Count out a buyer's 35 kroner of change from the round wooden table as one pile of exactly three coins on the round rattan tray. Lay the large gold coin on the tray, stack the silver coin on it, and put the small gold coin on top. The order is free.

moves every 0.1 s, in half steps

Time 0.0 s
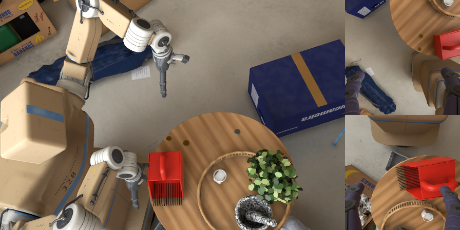C563 R432815337500600500522500597126t500426646i500574647e410729289 L460780425500600500478500402126t500575646i500426647e412710453

R499498498 L497496500
hold
hold
L498498497
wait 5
L497498500t500499500i500501500
L497510500498504497500t500488500i500512500
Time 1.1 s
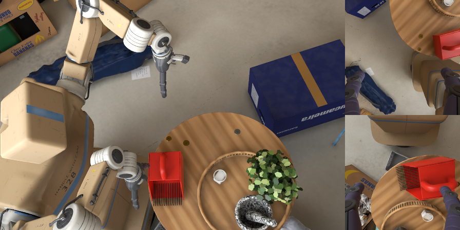C563 R432815337500600500522500597126t500426646i500574647e410729289 L460780425500600500478500402126t500574646i500426647e412710453

L497524500494508492500e491510530
L497536502492514486500t500489500i500511500
L497540502488520481500t500493500i500510500
L497540502487522480500t500494500i500511500
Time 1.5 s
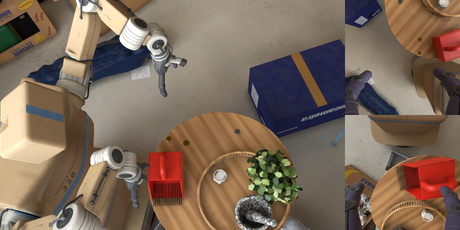C563 R432815337500600500522500597126t500426646i500574647e410729289 L461787426508599494468497405104t500561646i500440647e410714463

L496538501486522478500t500495500i500511500
L496536501487522477500t500494500i500511500
L496536501490520477500t500493500i500511497
L496536501492520476500t500493500i500511493
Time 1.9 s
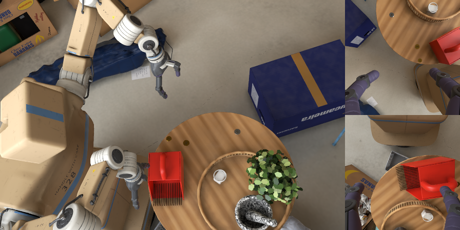C563 R432815337500600500522500597126t500426646i500574647e410729289 L461796426522596483453495412083t500553646i500453646e406725476

L497540502490522475500t500492499i500512487
L497542502492520476500t500492497i500512486
L497546502493518478500t500492495i500511490
L497540500495512484500t500492492i500505495
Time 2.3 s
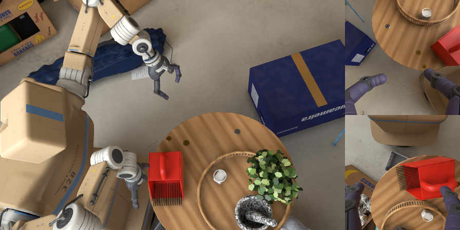C563 R432815337500600500522500597126t500426646i500574647e410729289 L461805426535590472440498420057t500543644i500469632e403742487

L497530500498508491500t500490489i500503499
L497514500t500489489i500503500
Lt500491492i500503500
Lt500493496
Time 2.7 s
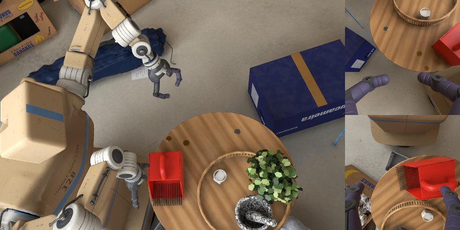C563 R432815337500600500522500597126t500426646i500574647e410729289 L461810426537588470437500422041t500530631i500473631e402748490

Lt500500503i500508497
Lt500506503i500501500
L499496498499500498500t500499499
Lt500489494i500506498
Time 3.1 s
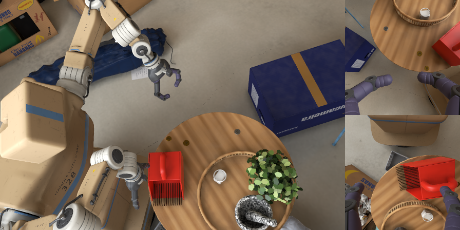C563 R432815337500600500522500597126t500426646i500574647e410729289 L461810426537588470437500422038t500532633i500477630e402748490

L498498501500498500500t500481490i500518491
L498502504500496500500t500499499i500498500
L501506507497496500500i500492503
L500510510494494499500t500509504e491520507
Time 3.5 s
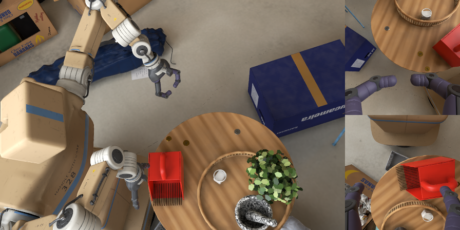C563 R432815337500600500522500597126t500426646i500574647e410729289 L461811427538587470439499421026t500523628i500480628e402750490

L501514512494492499500e489516506
L503518510494492499500e491520507
L502522509493492501500e494528505
L501526504493492501500e495532506
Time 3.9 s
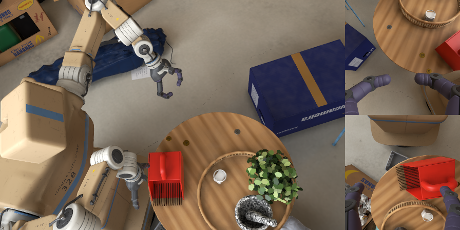C563 R432815337500600500522500597126t500426646i500574647e410729289 L462815429539586468443495418036t500527630i500474631e400755492

L502532499493494501500e501538504
L501536492493496501500e505540504
L501538484493496501500e511542501
L500538477493500501500e517544499
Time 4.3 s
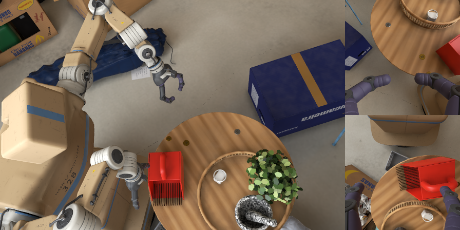C563 R432816337500600500522500597126t500426646i500574647e410730289 L463822428540585465446491416036t500527630i500474631e400763493

L499536470494504502500e522548496
L499540466497506502500e530546489
L500534462498508501500e535532486
R496498498 L496534460501508502500e538524483
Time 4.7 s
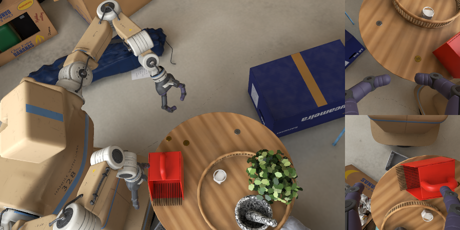C563 R432816337500600500522500597126t500426646i500574647e410729289 L464832420537584460443486419036t500527630i500474631e406771491

L498530461504510499500e538516483
L499526466506512498500e538510481
L498524471509512498500e538506481
L497522477510512497500e535502480
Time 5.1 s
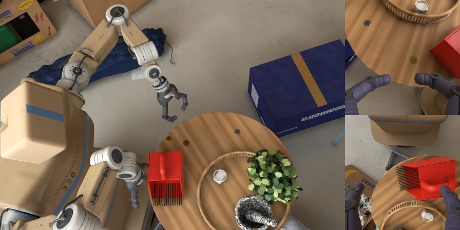C563 R432815337500600500522500597126t500426646i500574647e410730289 L464838413535585461437490423036t500527630i500474631e413774487

L498518481510510497500e532494483
L500514487510508497500e527492486
L499510493509508498500e521490488
L499508496508506497500e515496491
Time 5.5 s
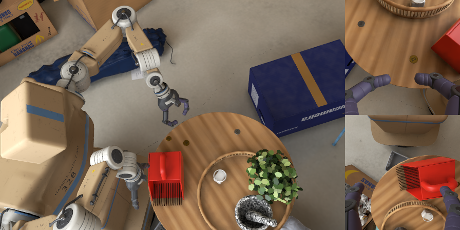C563 R432815337500600500522500597126t500426646i500574647e410729289 L464842411534587464432497427036t500527630i500474631e419772484

L500504497506504498500e512498493
L499502498504502499500
hold
hold
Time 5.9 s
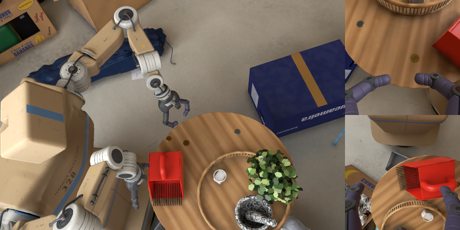C563 R432815337500600500522500597126t500426646i500574647e410729289 L464843410534588466430500428036t500527630i500474631e420772483

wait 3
L496494498
L496492498
hold
hold
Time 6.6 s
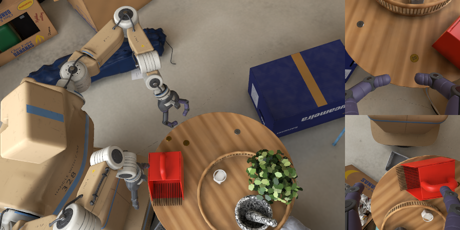C563 R432815337500600500522500597126t500426646i500574647e410729289 L464842410534588466430500428036t500527630i500474631e420772483

L501506492500502500500
L504516482500504500500
L505528471500506500500
L506536462502508499500
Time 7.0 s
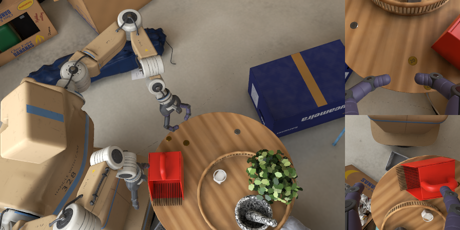C563 R432815337500600500522500597126t500426646i500574647e410729289 L465847406533588465428500431036t500527630i500474631e423774481

L509544453500512500500
L509550447499514498500e536528462
L507550454499512498500
L506544462499510498500
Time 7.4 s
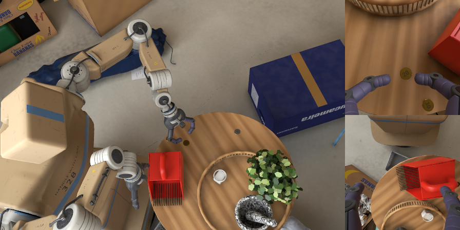C563 R432815337500600500522500597126t500426646i500574647e410729289 L467858396530588463422500437036t500527630i500474631e430780473

L501534479500506500500e518506478
L499524493e518484484
L500510500e511482491
hold
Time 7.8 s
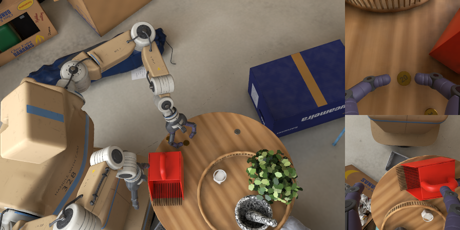C563 R432815337500600500522500597126t500426646i500574647e410729289 L467863394529588462421500439036t500527630i500474631e434779470

hold
hold
L497498500
L496502501e503498498
L496506501e506492495
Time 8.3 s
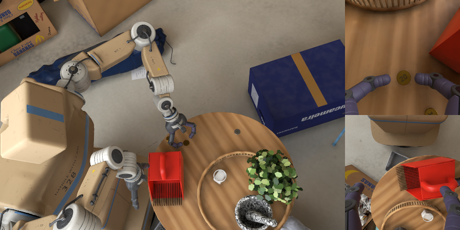C563 R432815337500600500522500597126t500426646i500574647e410729289 L467864395529588462421500439036t500527630i500474631e434778470

L496506498e508492491
L497506500e507494492
L497506500e507494492
L500504500e507494492
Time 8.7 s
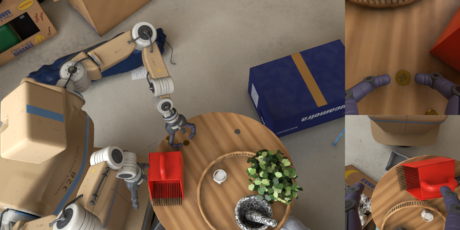C563 R432815337500600500522500597126t500426646i500574647e410729289 L467866395529588462421500439036t500527630i500474631e435776469

L500504500e507496492
L499504498e507498492
L497504500e507496492
L497504500e507496492
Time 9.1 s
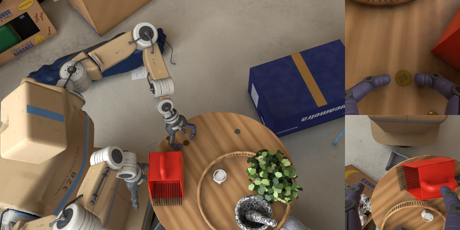C563 R432815337500600500522500597126t500426646i500574647e410729289 L467868395529588462421500439036t500527630i500474631e436775468

L497504500e505498494
L499504498e505498494
L499504498e507496492
L499504498e507498492
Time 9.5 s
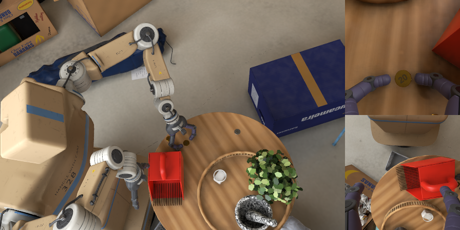C563 R432815337500600500522500597126t500426646i500574647e410729289 L467869395529588462421500439035t500527630i500474630e437774466

L499506498e507498492
L497496500e500502500
Lt500500501
hold
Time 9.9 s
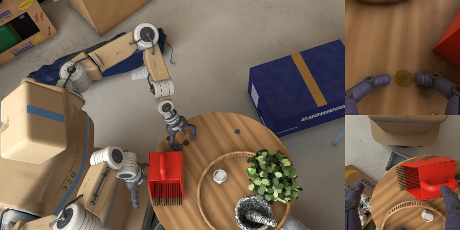C563 R432815337500600500522500597126t500426646i500574647e410730289 L467869395529588462421500439036t500526630i500474630e437774466

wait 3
Lt500495500i500505500
hold
L499498498
Lt500497500i500505500
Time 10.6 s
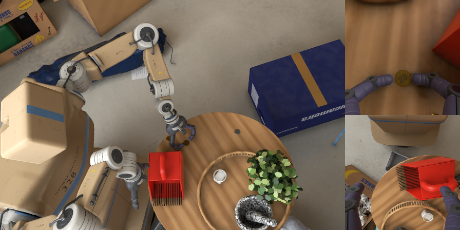C563 R432815337500600500522500597126t500426646i500574647e410729289 L467869395529588462421500439027t500522630i500478630e437774466

Li500505500
Lt500498500
L498500501t500497500i500505500
Lt500501500i500500501
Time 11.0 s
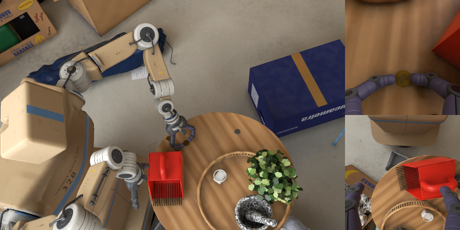C563 R432815337500600500522500597126t500426646i500574647e410729289 L467869394529588462421499439021t500520630i500482630e437774466

Lt500500499i500503499
Lt500498498i500505497
L497498500
Lt500496499i500505498
hold
Lt500498500i500504499
Li500503499
L499492498
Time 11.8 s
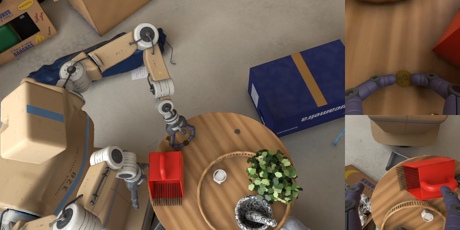C563 R432815337500600500522500597126t500426646i500574647e410729289 L467869395529588462421499439021t500521630i500483630e437774466

L499480498
L508466497t500497499
L522454493
L540448489502502499500
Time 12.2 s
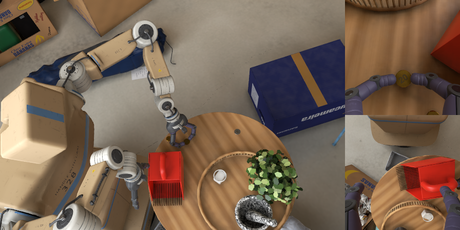C563 R432815337500600500522500597126t500426646i500574647e410729289 L469863394529588462421500439021t500520630i500483631e437771467

L558444483502506499500
L572446469500508500500
L576452451500508500500
L570462433500508500500
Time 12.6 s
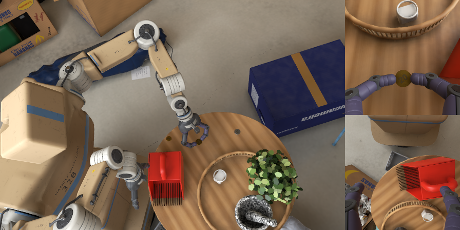C563 R432815337500600500522500597126t500426646i500574647e410729289 L483853388527588461418500443021t500520630i500482631e442765459

L559474416500510500500
L552484404500510497500
L541494402500510497500
L537498401500510500500e524506390
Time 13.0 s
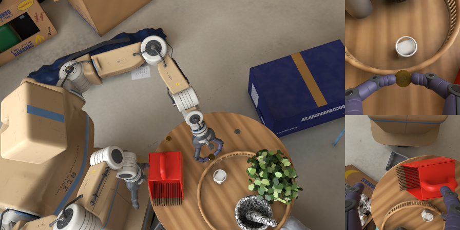C563 R432815337500600500522500597126t500426646i500574647e410729289 L495850369524588459414500449021t500520630i500482631e450765440

L534504400500508500500i500505498e515502382
L534510400500506497500i500504498e507514378
L532522407i500505498e496534381
L525536422e486548391
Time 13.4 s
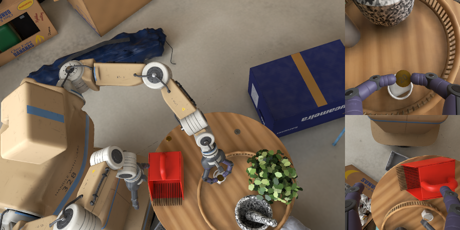C563 R432815337500600500522500597126t500426646i500574647e410729289 L501852350522588458412500453021t500520630i500483631e451767415

L518546445t500496498i500506497e480552409
L510546467e481552434
L503540485e484546459
L500528497t500497498i500505498e488534479
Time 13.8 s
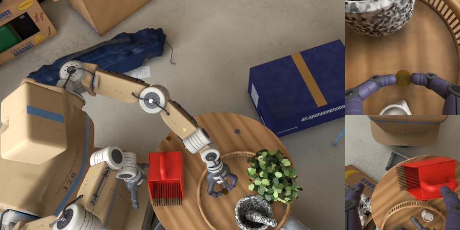C563 R432815337500600500522500597126t500426646i500574647e410729289 L505863340522588458412500453021t500520630i500483631e448777401

L498512501t500498499i500504499e494518489
hold
hold
Li500504498
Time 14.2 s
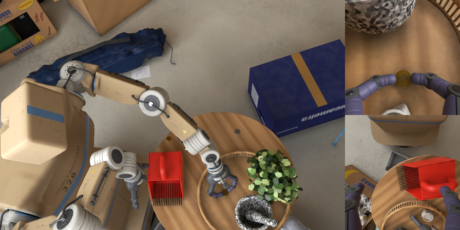C563 R432815337500600500522500597126t500426646i500574647e410729289 L505865339523588458412500453021t500520630i500483631e447778400

hold
hold
L496496505
hold
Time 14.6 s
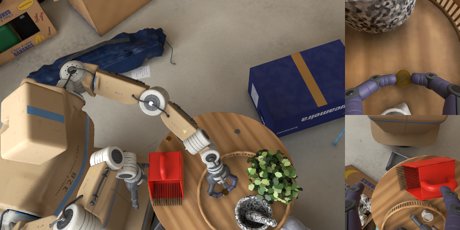C563 R432815337500600500522500597126t500426646i500574647e410729289 L505865340523588458412500453021t500520630i500483631e447778401

hold
hold
L494498499
L493502498
L492504499
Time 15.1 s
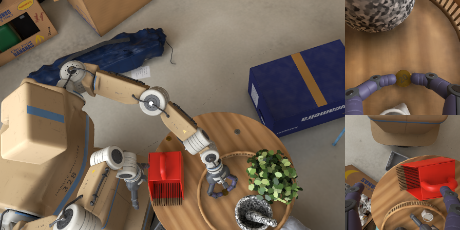C563 R432815337500600500522500597126t500426646i500574647e410729289 L504865340523588458412500453021t500520630i500483631e447778401

L496504501
L497504502
L496504501
L496502501
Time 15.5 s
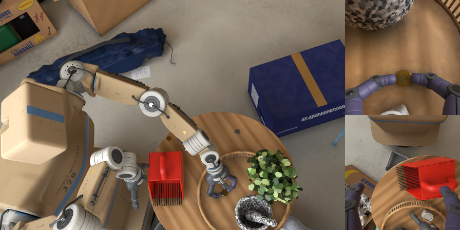C563 R432815337500600500522500597126t500426646i500574647e410729289 L504867340523588458412500453021t500520630i500483631e447779401

L496502501
L497502502
L498502501
L496496501
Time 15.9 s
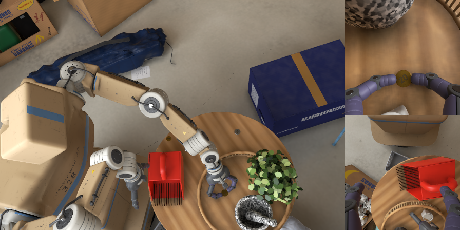C563 R432815337500600500522500597126t500426646i500574647e410729289 L504867340523588458412500453021t500521630i500483631e447780400

hold
hold
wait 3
L498496501i500503499
Lt500499500i500501500
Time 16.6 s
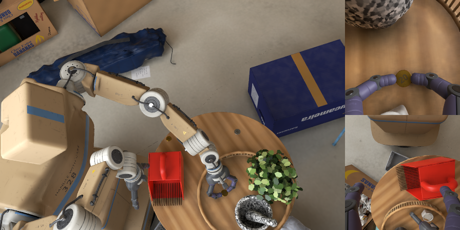C563 R432815337500600500522500597126t500426646i500574647e410729289 L504867340523588458412500453021t500521630i500483631e447780400

Lt500501500i500499500
Lt500504500i500496500
Lt500506500i500493500
Lt500507501i500492500
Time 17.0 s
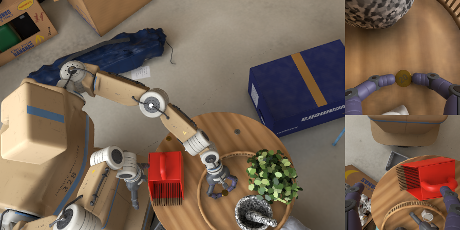C563 R432815337500600500522500597126t500426646i500574647e410729289 L504867340523588458412500453027t500524630i500480631e447780400

Lt500506501
L496496501
Lt500503500
hold
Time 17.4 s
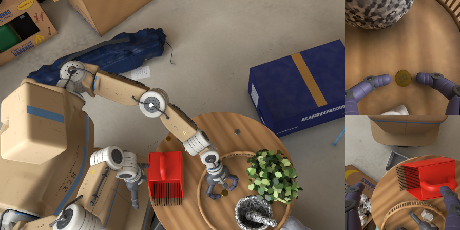C563 R432815337500600500522500597126t500426646i500574647e410729289 L504867340523588458412500453038t500529631i500474631e447780400

Lt500501499
hold
Lt500498500
L496494501t500497500
L496490501
L498480501
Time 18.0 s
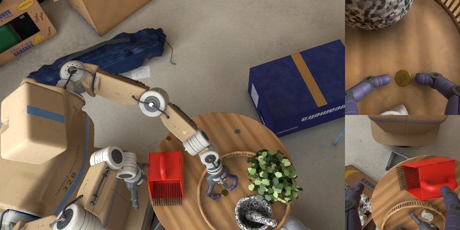C563 R432815337500600500522500597126t500426646i500574647e410729289 L504866339523588458412500453036t500527630i500474631e447780401

L498466504
L500450513
L504442528
L513444556498492501500
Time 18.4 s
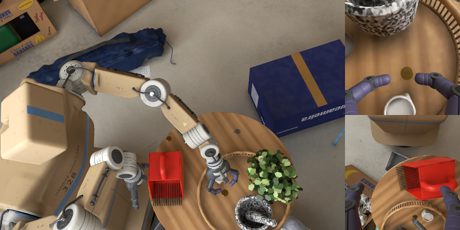C563 R432815337500600500522500597126t500426646i500574647e410729289 L505858342523588458412501453036t500527630i500474631e449772406

L519454579498482501500
L523464591497472500500
L523472594499468498500
L521480592499464498500
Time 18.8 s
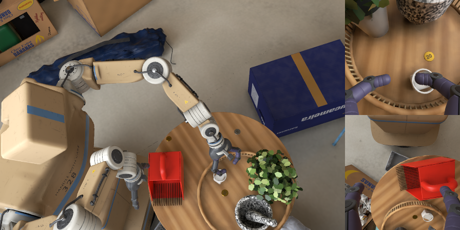C563 R432815337500600500522500597126t500426646i500574647e410730289 L511850363532587462424500435036t500527630i500474631e452765423

L519486586499464498500
L517496581499464498500
L519504579499464498500
L517516581499464498500
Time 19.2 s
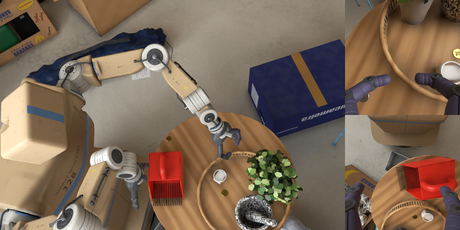C563 R432815337500600500522500597126t500426646i500574647e410730289 L516850381542586471444499417036t500527630i500474631e451764435

L517524583500464497500
L518530585502466499500
L518536585502470499500
L516538576499478498500
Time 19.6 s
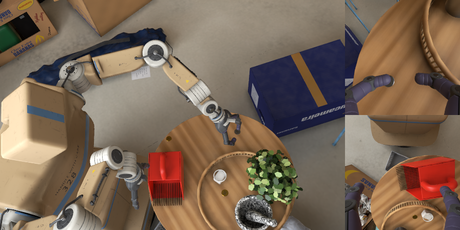C563 R432815337500600500522500597126t500426646i500574647e410729289 L520858399548586482464500407036t500527630i500474631e449768442

L511536560499488498500
L505534536502494499500
L501526514502498499500
L498514501
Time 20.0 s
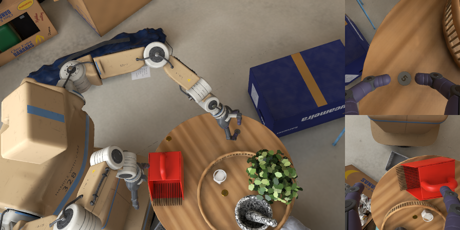C563 R432815337500600500522500597126t500426646i500574647e410730289 L522865406549585483468500405036t500527630i500474631e448774444

hold
hold
L497496500
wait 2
L498496497
hold
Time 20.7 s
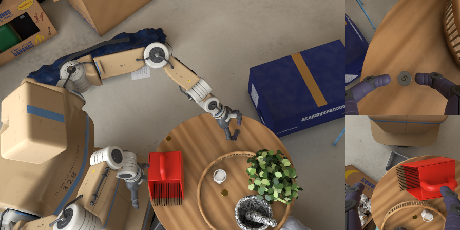C563 R432815337500600500522500597126t500426646i500574647e410730289 L522865405549585483468500405036t500527630i500474631e448774444

hold
L499496498
L499498498
L496502498
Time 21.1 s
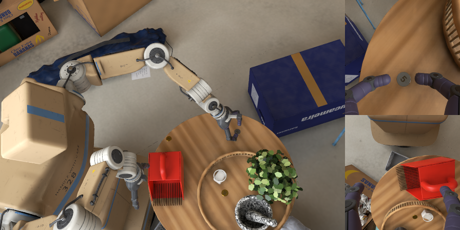C563 R432815337500600500522500597126t500426646i500574647e410730289 L522866405549585483468500405036t500527630i500474631e448774443

L494506499
L496506501
L498504501
L499504498
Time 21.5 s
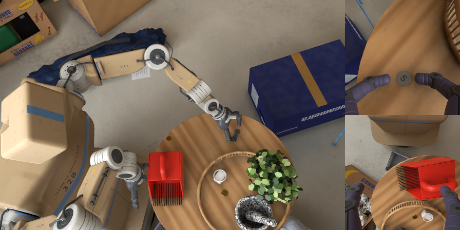C563 R432815337500600500522500597126t500426646i500574647e410730289 L522867405549585483468500405036t500527630i500474631e448775443

L497504500
L497504500
L497502500
L497502500
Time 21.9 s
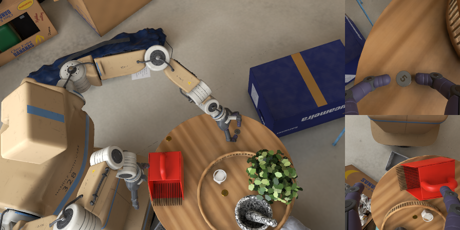C563 R432815337500600500522500597126t500426646i500574647e410729289 L522869405550585483468500405036t500527630i500474630e448776443

L497496500
hold
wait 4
Lt500496500i500505500
hold
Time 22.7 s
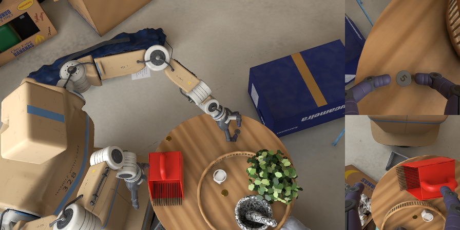C563 R432815337500600500522500597126t500426646i500574647e410730289 L521869405549585483468500405035t500526630i500475630e448776443

Lt500496500i500505500
Lt500497500i500505500
Li500505500
Lt500498500i500505500
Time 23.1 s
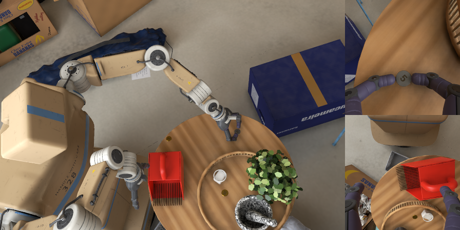C563 R432815337500600500522500597126t500426646i500574647e410730289 L521869405549585483468500405023t500521630i500482630e448776443

Lt500497500i500505500
Lt500496500i500505500
Lt500496500i500505500
Lt500500499i500502498
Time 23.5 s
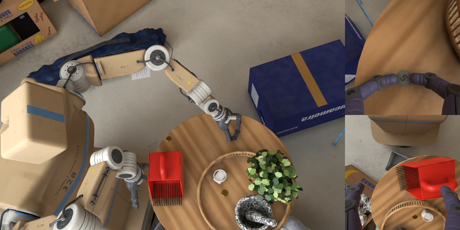C563 R432815337500600500522500597126t500426646i500574647e410729289 L521869405549585483468500405018t500519631i500484632e448776443

Lt500498498i500505497
hold
L499498498t500496498i500506497
Lt500496499i500505498
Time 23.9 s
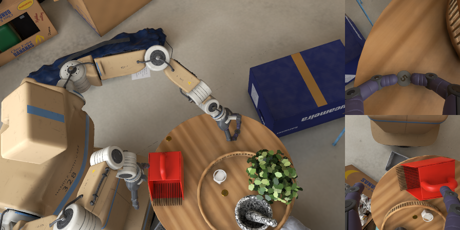C563 R432815337500600500522500597126t500426646i500574647e410730289 L522869405549585483468500405019t500520630i500485631e448777443

L497498500t500497499
L497500500
hold
L497498500t500496499i500506498
Li500507497
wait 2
L497484500
L496472495
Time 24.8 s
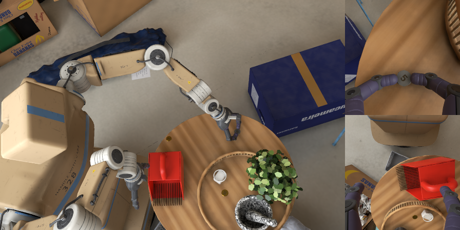C563 R432815337500600500522500597126t500426646i500574647e410730289 L521867405549585483468500405018t500520631i500485631e448776443

L495460484500502500500i500505497
L492454471500506500500t500497498i500504498
L489448450500514500500
L486446433500524500500
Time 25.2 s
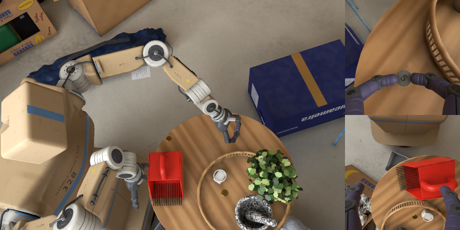C563 R432815337500600500522500597126t500426646i500574647e410729289 L520858397548585480461500408018t500520630i500485631e449770443

L485452425500530500500
L485460425500532500500
L485470428500534500500
L483478427500536500500
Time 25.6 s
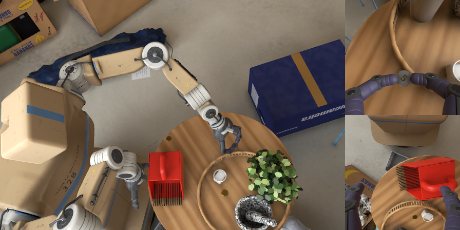C563 R432815337500600500522500597126t500426646i500574647e410730289 L517851381542585469440500420018t500520630i500485631e450766438

L483486429500534500500
L483492429500534500500
L483498427500534500500
L481504421498534501500
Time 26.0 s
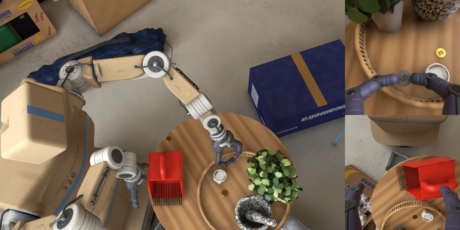C563 R432815337500600500522500597126t500426646i500574647e410729289 L514850368534585461424500435018t500520630i500485631e451766429

L478510413497532500500
L479514408499530498500
L479522408500520500500
L478526410500510500500
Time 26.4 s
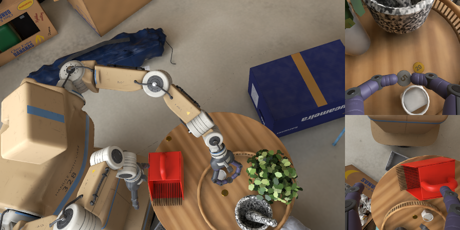C563 R432815337500600500522500597126t500426646i500574647e410729289 L509855347524585454412499453018t500520630i500485631e451770413

L481530426
L484528444
L490528467500500497500
L493526485
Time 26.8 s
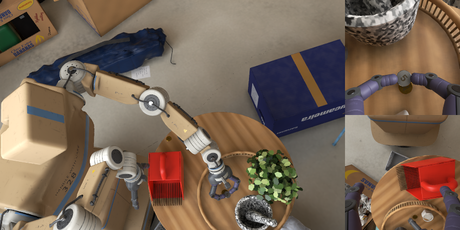C563 R432815337500600500522500597126t500426646i500574647e410729289 L507862336524585454412500453018t500520630i500485631e447778401

L496514495
hold
hold
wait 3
L495496504
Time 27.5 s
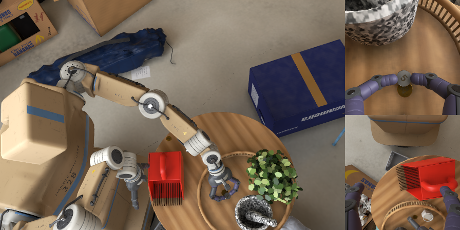C563 R432815337500600500522500597126t500426646i500574647e410729289 L507863336525585454412500453018t500520630i500485631e446780399

hold
hold
hold
L495496504
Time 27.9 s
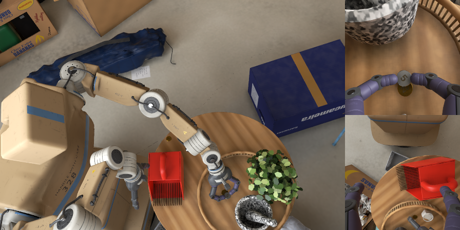C563 R432815337500600500522500597126t500426646i500574647e410729289 L507863336525585454412500453018t500520630i500485631e447780399

L491498507
L490498510
L491498512
L490500510
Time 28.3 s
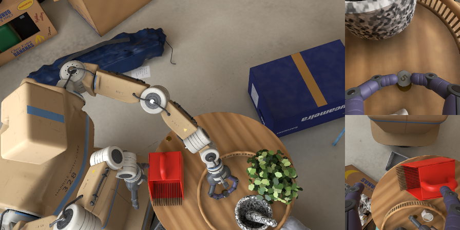C563 R432815337500600500522500597126t500426646i500574647e410729289 L506864338525585454412500453018t500520630i500485631e448779403

L490500510
L490502510
L492502509
L495504506
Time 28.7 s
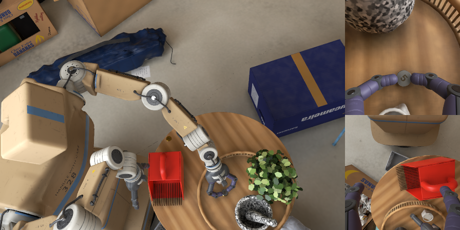C563 R432815337500600500522500597126t500426646i500574647e410729289 L504865340525585454412500453018t500520630i500485631e449778406

L497506502
L496506501
L496506501
L496506501
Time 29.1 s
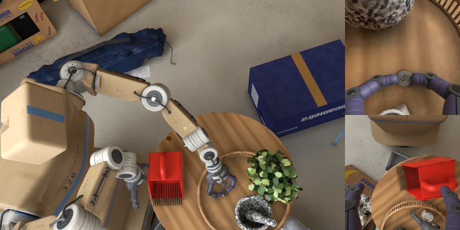C563 R432815337500600500522500597126t500426646i500574647e410729289 L504867340525585454412500453018t500520630i500485631e448780405

L497504500
L498496501
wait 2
L496496501
hold
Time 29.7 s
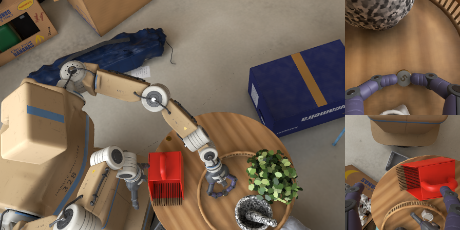C563 R432815337500600500522500597126t500426646i500574647e410730289 L504867340524585454412500453019t500520630i500485631e448780405

hold
Lt500499499i500503499
Lt500499500i500501500
L497494500t500502500i500498500
Lt500504500i500496500
Lt500508500i500490500
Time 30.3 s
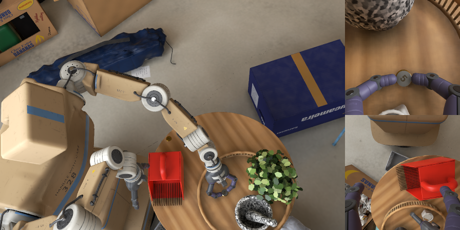C563 R432815337500600500522500597126t500426646i500574647e410729289 L504867340525585454412500453023t500522630i500482631e448779405

Lt500505500
Li500493500
hold
hold
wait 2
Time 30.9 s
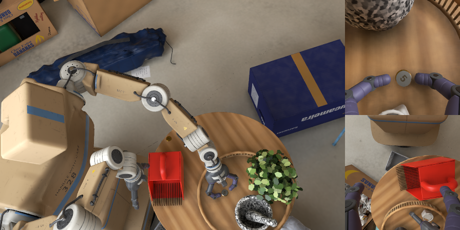C563 R432815337500600500522500597126t500426646i500574647e410729289 L504867340525585454412500453036t500527630i500474631e448779405

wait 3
L497490502
L497476502
L495460504
L491446512
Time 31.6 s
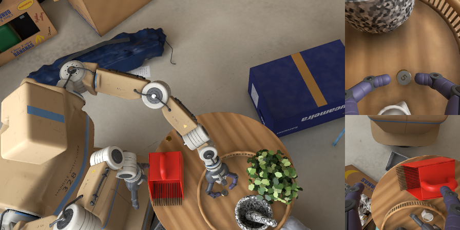C563 R432815337500600500522500597126t500426646i500574647e410729289 L504863340525585454412500453036t500527630i500474631e449776407

L487440533
L475444560501498502500
L467452584501496502500
L462462598501494502500
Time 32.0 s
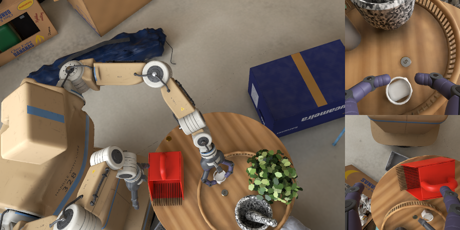C563 R432815337500600500522500597126t500426646i500574647e410730289 L500852351526585455412501452036t500527630i500474631e452765423

L460470602501490502500
L456476603502488503500
L451482599502488503500
L444490597502488503500
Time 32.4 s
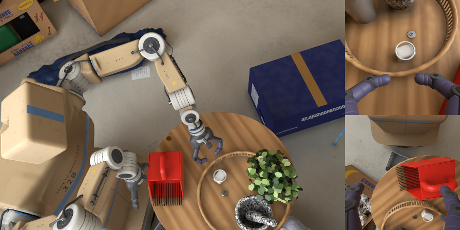C563 R432815337500600500522500597126t500426646i500574647e410730289 L491847373529586457417500445036t500527630i500474631e448759445

L436500590502488503500
L426514578502488503500
L416524568502486503500
L407532557502486503500
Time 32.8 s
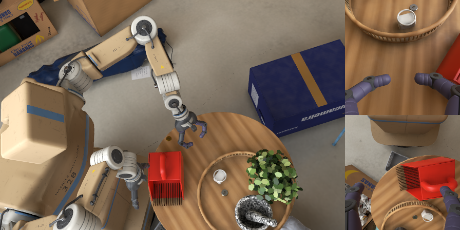C563 R432815337500600500522500597126t500426646i500574647e410730289 L477849390531587461422500437036t500527630i500474631e440760463

L403536545504488502500
L403540535501492502500e468546540
L410538527501494502500e468554540
L422536523501494502500e471552531
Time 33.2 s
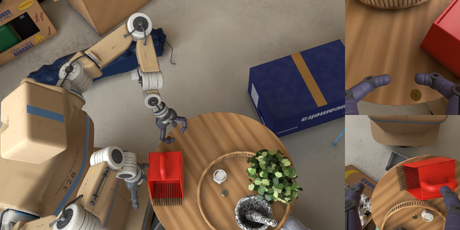C563 R432815337500600500522500597126t500426646i500574647e410730289 L457858399533587464427500432036t500527630i500474631e433768473

L439534517e479536522
L460532511e486526511
L479526506e491522505
hold
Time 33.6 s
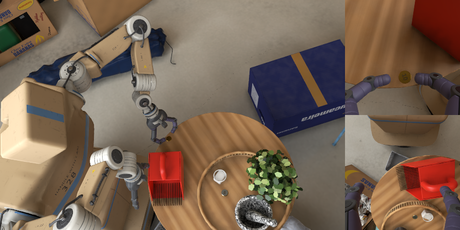C563 R432815337500600500522500597126t500426646i500574647e410730289 L448865401533588466428500431036t500527630i500474631e429775476

L497502500
hold
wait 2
L499496498
L499496496
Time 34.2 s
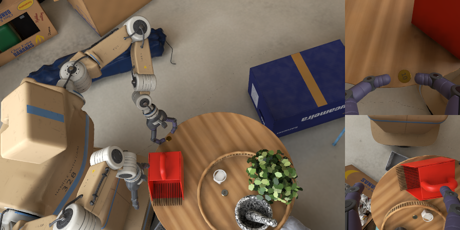C563 R432815337500600500522500597126t500426646i500574647e410730289 L448865402533588465428500431036t500527630i500474631e429775476

L501498494
hold
hold
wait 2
L497500500
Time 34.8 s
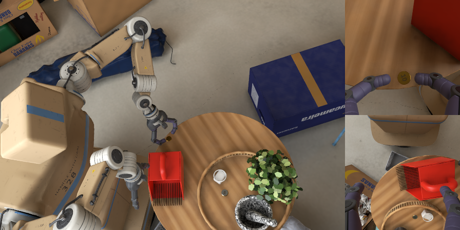C563 R432815337500600500522500597126t500426646i500574647e410730289 L448866401533588465428500431036t500527630i500474631e429775475

L496506498
L497508500
L499506498
L499504498
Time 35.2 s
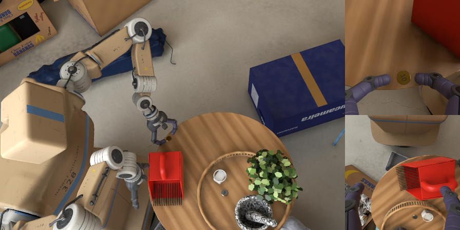C563 R432815337500600500522500597126t500426646i500574647e410730289 L448867401533588465428500431036t500527630i500474631e429777475

L497504500
L498504501
L500504500
L499504498
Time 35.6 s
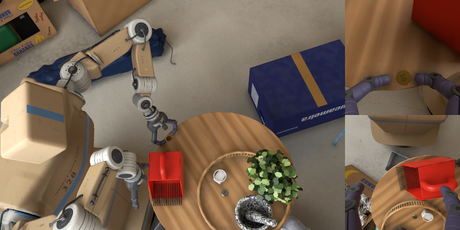C563 R432815337500600500522500597126t500426646i500574647e410730289 L448869401533588465428500431035t500527630i500474630e429778475

L499496498
hold
hold
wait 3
L497498500t500494500i500505500
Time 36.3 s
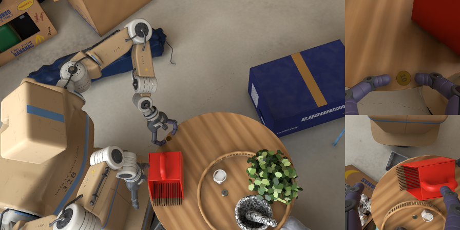C563 R432815337500600500522500597126t500426646i500574647e410730289 L448869401533588465428500431036t500526630i500474631e429778475

hold
Li500505500
Li500505500
Lt500499500i500505500
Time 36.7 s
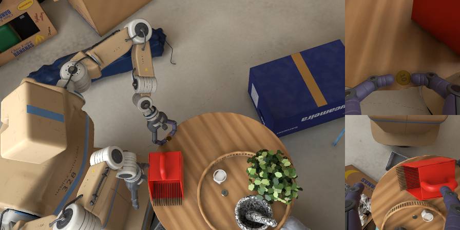C563 R432815337500600500522500597126t500426646i500574647e410730289 L448869401533588465428500431024t500521630i500480630e429778475

Lt500498500i500505500
Lt500497500i500505500
Lt500497500i500505500
Lt500496500i500505500
Lt500500499i500502499
Lt500498498i500505497
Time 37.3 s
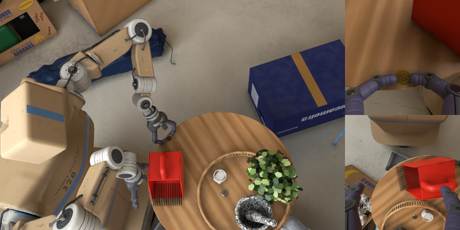C563 R432815337500600500522500597126t500426646i500574647e410730289 L448869401533588465428500431018t500519630i500484631e429778475

hold
L499498498t500496498i500506497
hold
hold
L499500498
hold
hold
L499498498
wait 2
L500484500
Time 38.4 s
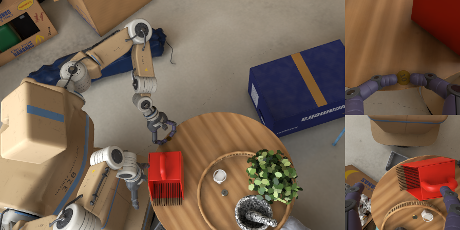C563 R432815337500600500522500597126t500426646i500574647e410730289 L448869401533588465428500431018t500519630i500485630e429778475

L504470499
L522462493
L541460484500502500500t500497499i500505498
L562462479500504500500i500504498
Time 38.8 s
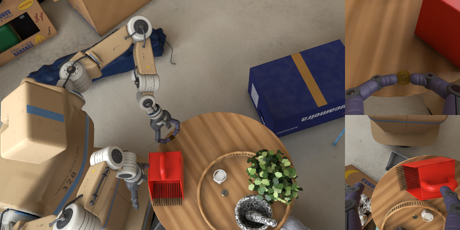C563 R432815337500600500522500597126t500426646i500574647e410730289 L454862399533588465427500431018t500519630i500485631e431773474

L582462475502506499500
L592464469502508499500e536470459
L596464463500510500500e537470453
L594460455500512500500e538472448
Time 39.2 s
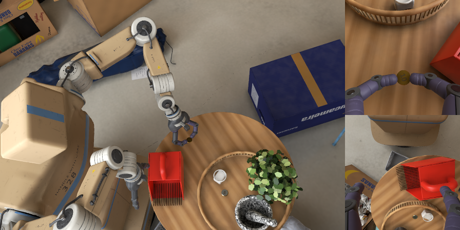C563 R432815337500600500522500597126t500426646i500574647e410730289 L474855392530588463423500436018t500519630i500485631e438767466

L588460447502514499500e539478439
L576462435502514499500e539480429
L565466424500514500500
L555476411499512498500
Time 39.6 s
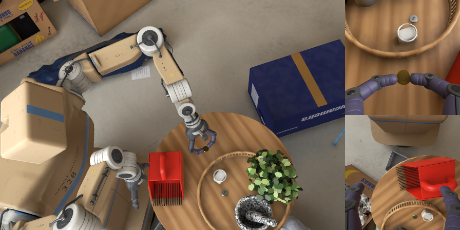C563 R432815337500600500522500597126t500426646i500574647e410729289 L490848377526588460417499445018t500519630i500485631e446762451

L547492405499512498500
L541504400500512497500
L535514402500510497500e520516386
L532522401499508498500i500505498e511520380
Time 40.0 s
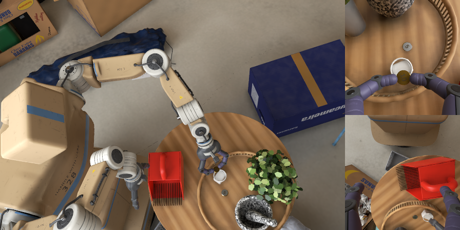C563 R432816337500600500522500597126t500426646i500574647e410729289 L498850356523588458412500452018t500519630i500485631e451764429

L529530414
L521540433500502497500t500496498i500506497
L512546457
L505544481e491536456
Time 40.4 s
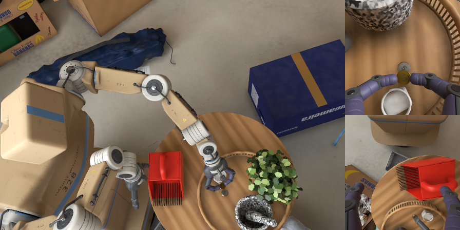C563 R432815337500600500522500597126t500426646i500574647e410729289 L503859343522588458411500454018t500519630i500485631e450771410

L501536494
L498518501i500505498
Lt500497499i500504499
hold
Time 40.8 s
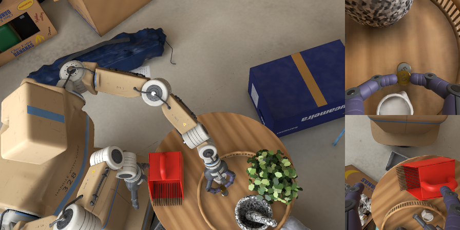C563 R432815337500600500522500597126t500426646i500574647e410729289 L503863343523588458412500453018t500519630i500484631e450774407

Li500504498
hold
hold
L497498502
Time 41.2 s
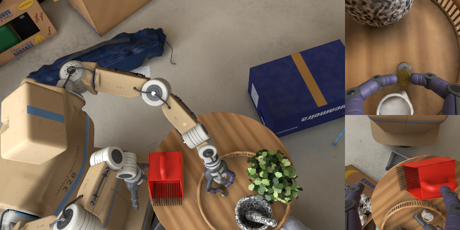C563 R432815337500600500522500597126t500426646i500574647e410730289 L503863343523588458412500453018t500519630i500484631e450774408

hold
L497496502
hold
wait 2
L499498498
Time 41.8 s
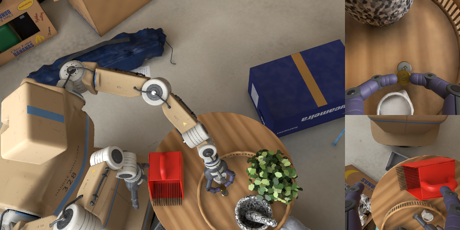C563 R432815337500600500522500597126t500426646i500574647e410730289 L503863344523588458412500453018t500519630i500484631e450774408

L498498494
L498500491
L501500492
L501500492
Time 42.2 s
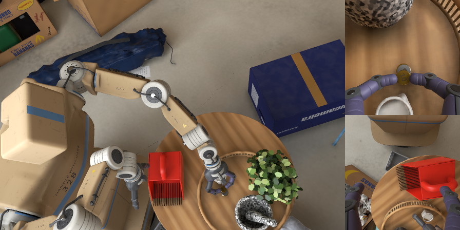C563 R432815337500600500522500597126t500426646i500574647e410730289 L503863342523588458412500453018t500519630i500484631e449775406

L501498489
L501500492
L499504493
L499506496
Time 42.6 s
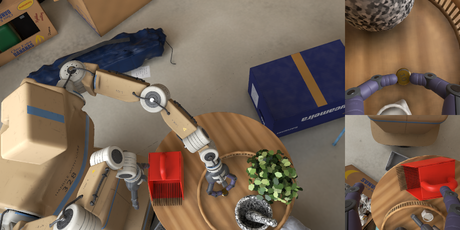C563 R432815337500600500522500597126t500426646i500574647e410730289 L504864340523588458412500453018t500519630i500484631e448777403

L497506500
L497504502
L496504501
L497504500
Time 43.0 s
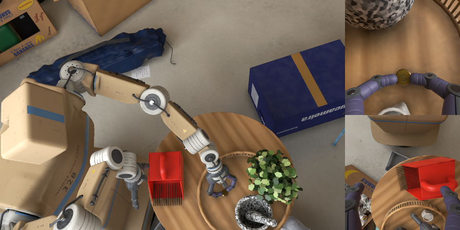C563 R432815337500600500522500597126t500426646i500574647e410730289 L504866340523588458412500453018t500519630i500484631e448779402

L497504500
L496496501
hold
hold
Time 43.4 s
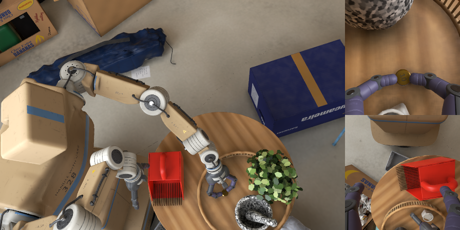C563 R432815337500600500522500597126t500426646i500574647e410730289 L504866340523588458412500453018t500519630i500484631e447779401

hold
hold
hold
L497496502t500498499i500504498
Lt500499500i500501500
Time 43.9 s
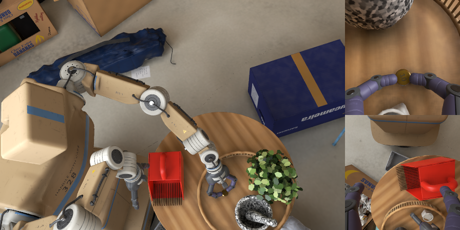C563 R432815337500600500522500597126t500426646i500574647e410730289 L504866340523588458412500453018t500519630i500484631e447779402

Lt500501500i500499500
Lt500504500i500496500
Lt500506500i500494500
Lt500507500i500491500
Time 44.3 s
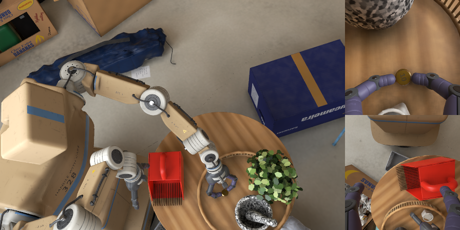C563 R432815337500600500522500597126t500426646i500574647e410730289 L504866340523588458412500453026t500523630i500480631e448779402

hold
hold
hold
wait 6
L496494501
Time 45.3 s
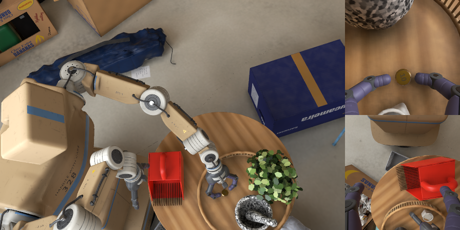C563 R432815337500600500522500597126t500426646i500574647e410730289 L504866340523588458412500453035t500527630i500475631e447779402

L496492501
L498486501
L498476501
L496460501
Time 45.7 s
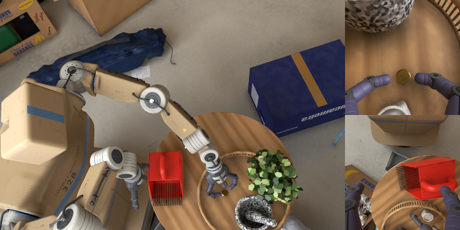C563 R432815337500600500522500597126t500426646i500574647e410730289 L504863340523588458412500453035t500527630i500475631e448777402

L492448503
L483438511
L472430519
L464426525
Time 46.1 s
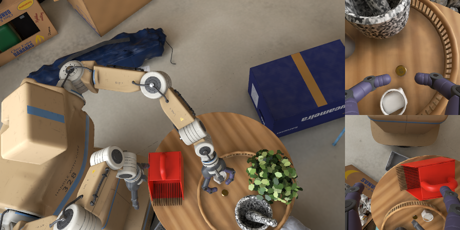C563 R432815337500600500522500597126t500426646i500574647e410730289 L500850343523588458412501453035t500527630i500475631e450766410

L460428526t500504500i500495500
L461438525t500507501i500493501
L468450520t500506501
L475462514500500503500
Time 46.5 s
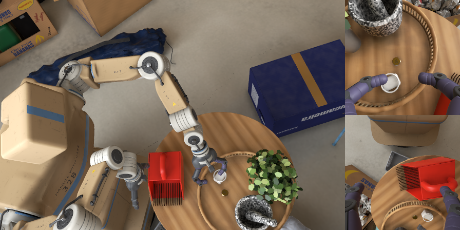C563 R432815337500600500522500597126t500426646i500574647e410730289 L493838348523587458412501453047t500533631i500469632e451755421

L483474511i500498500
L491484505
hold
hold
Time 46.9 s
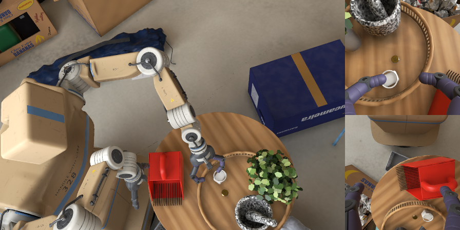C563 R432815337500600500522500597126t500426646i500574647e410730289 L492836349523588457412500453049t500533631i500467632e450753423

L497498500
hold
hold
hold
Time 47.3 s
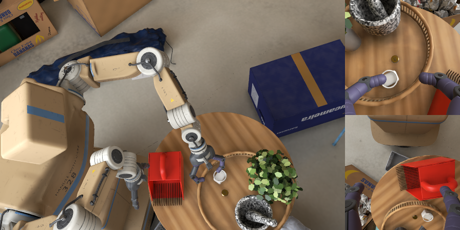C563 R432815337500600500522500597126t500426646i500574647e410730289 L492836349522588458412500453049t500533631i500467632e450753423

hold
hold
hold
hold
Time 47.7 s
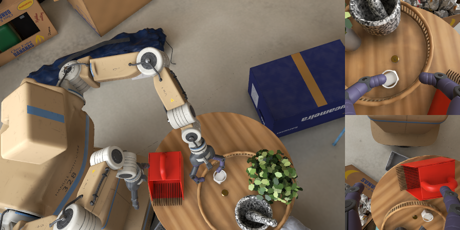C563 R432815337500600500522500597126t500426646i500574647e410730289 L492836349522588458412500453049t500533631i500467632e450753423

done
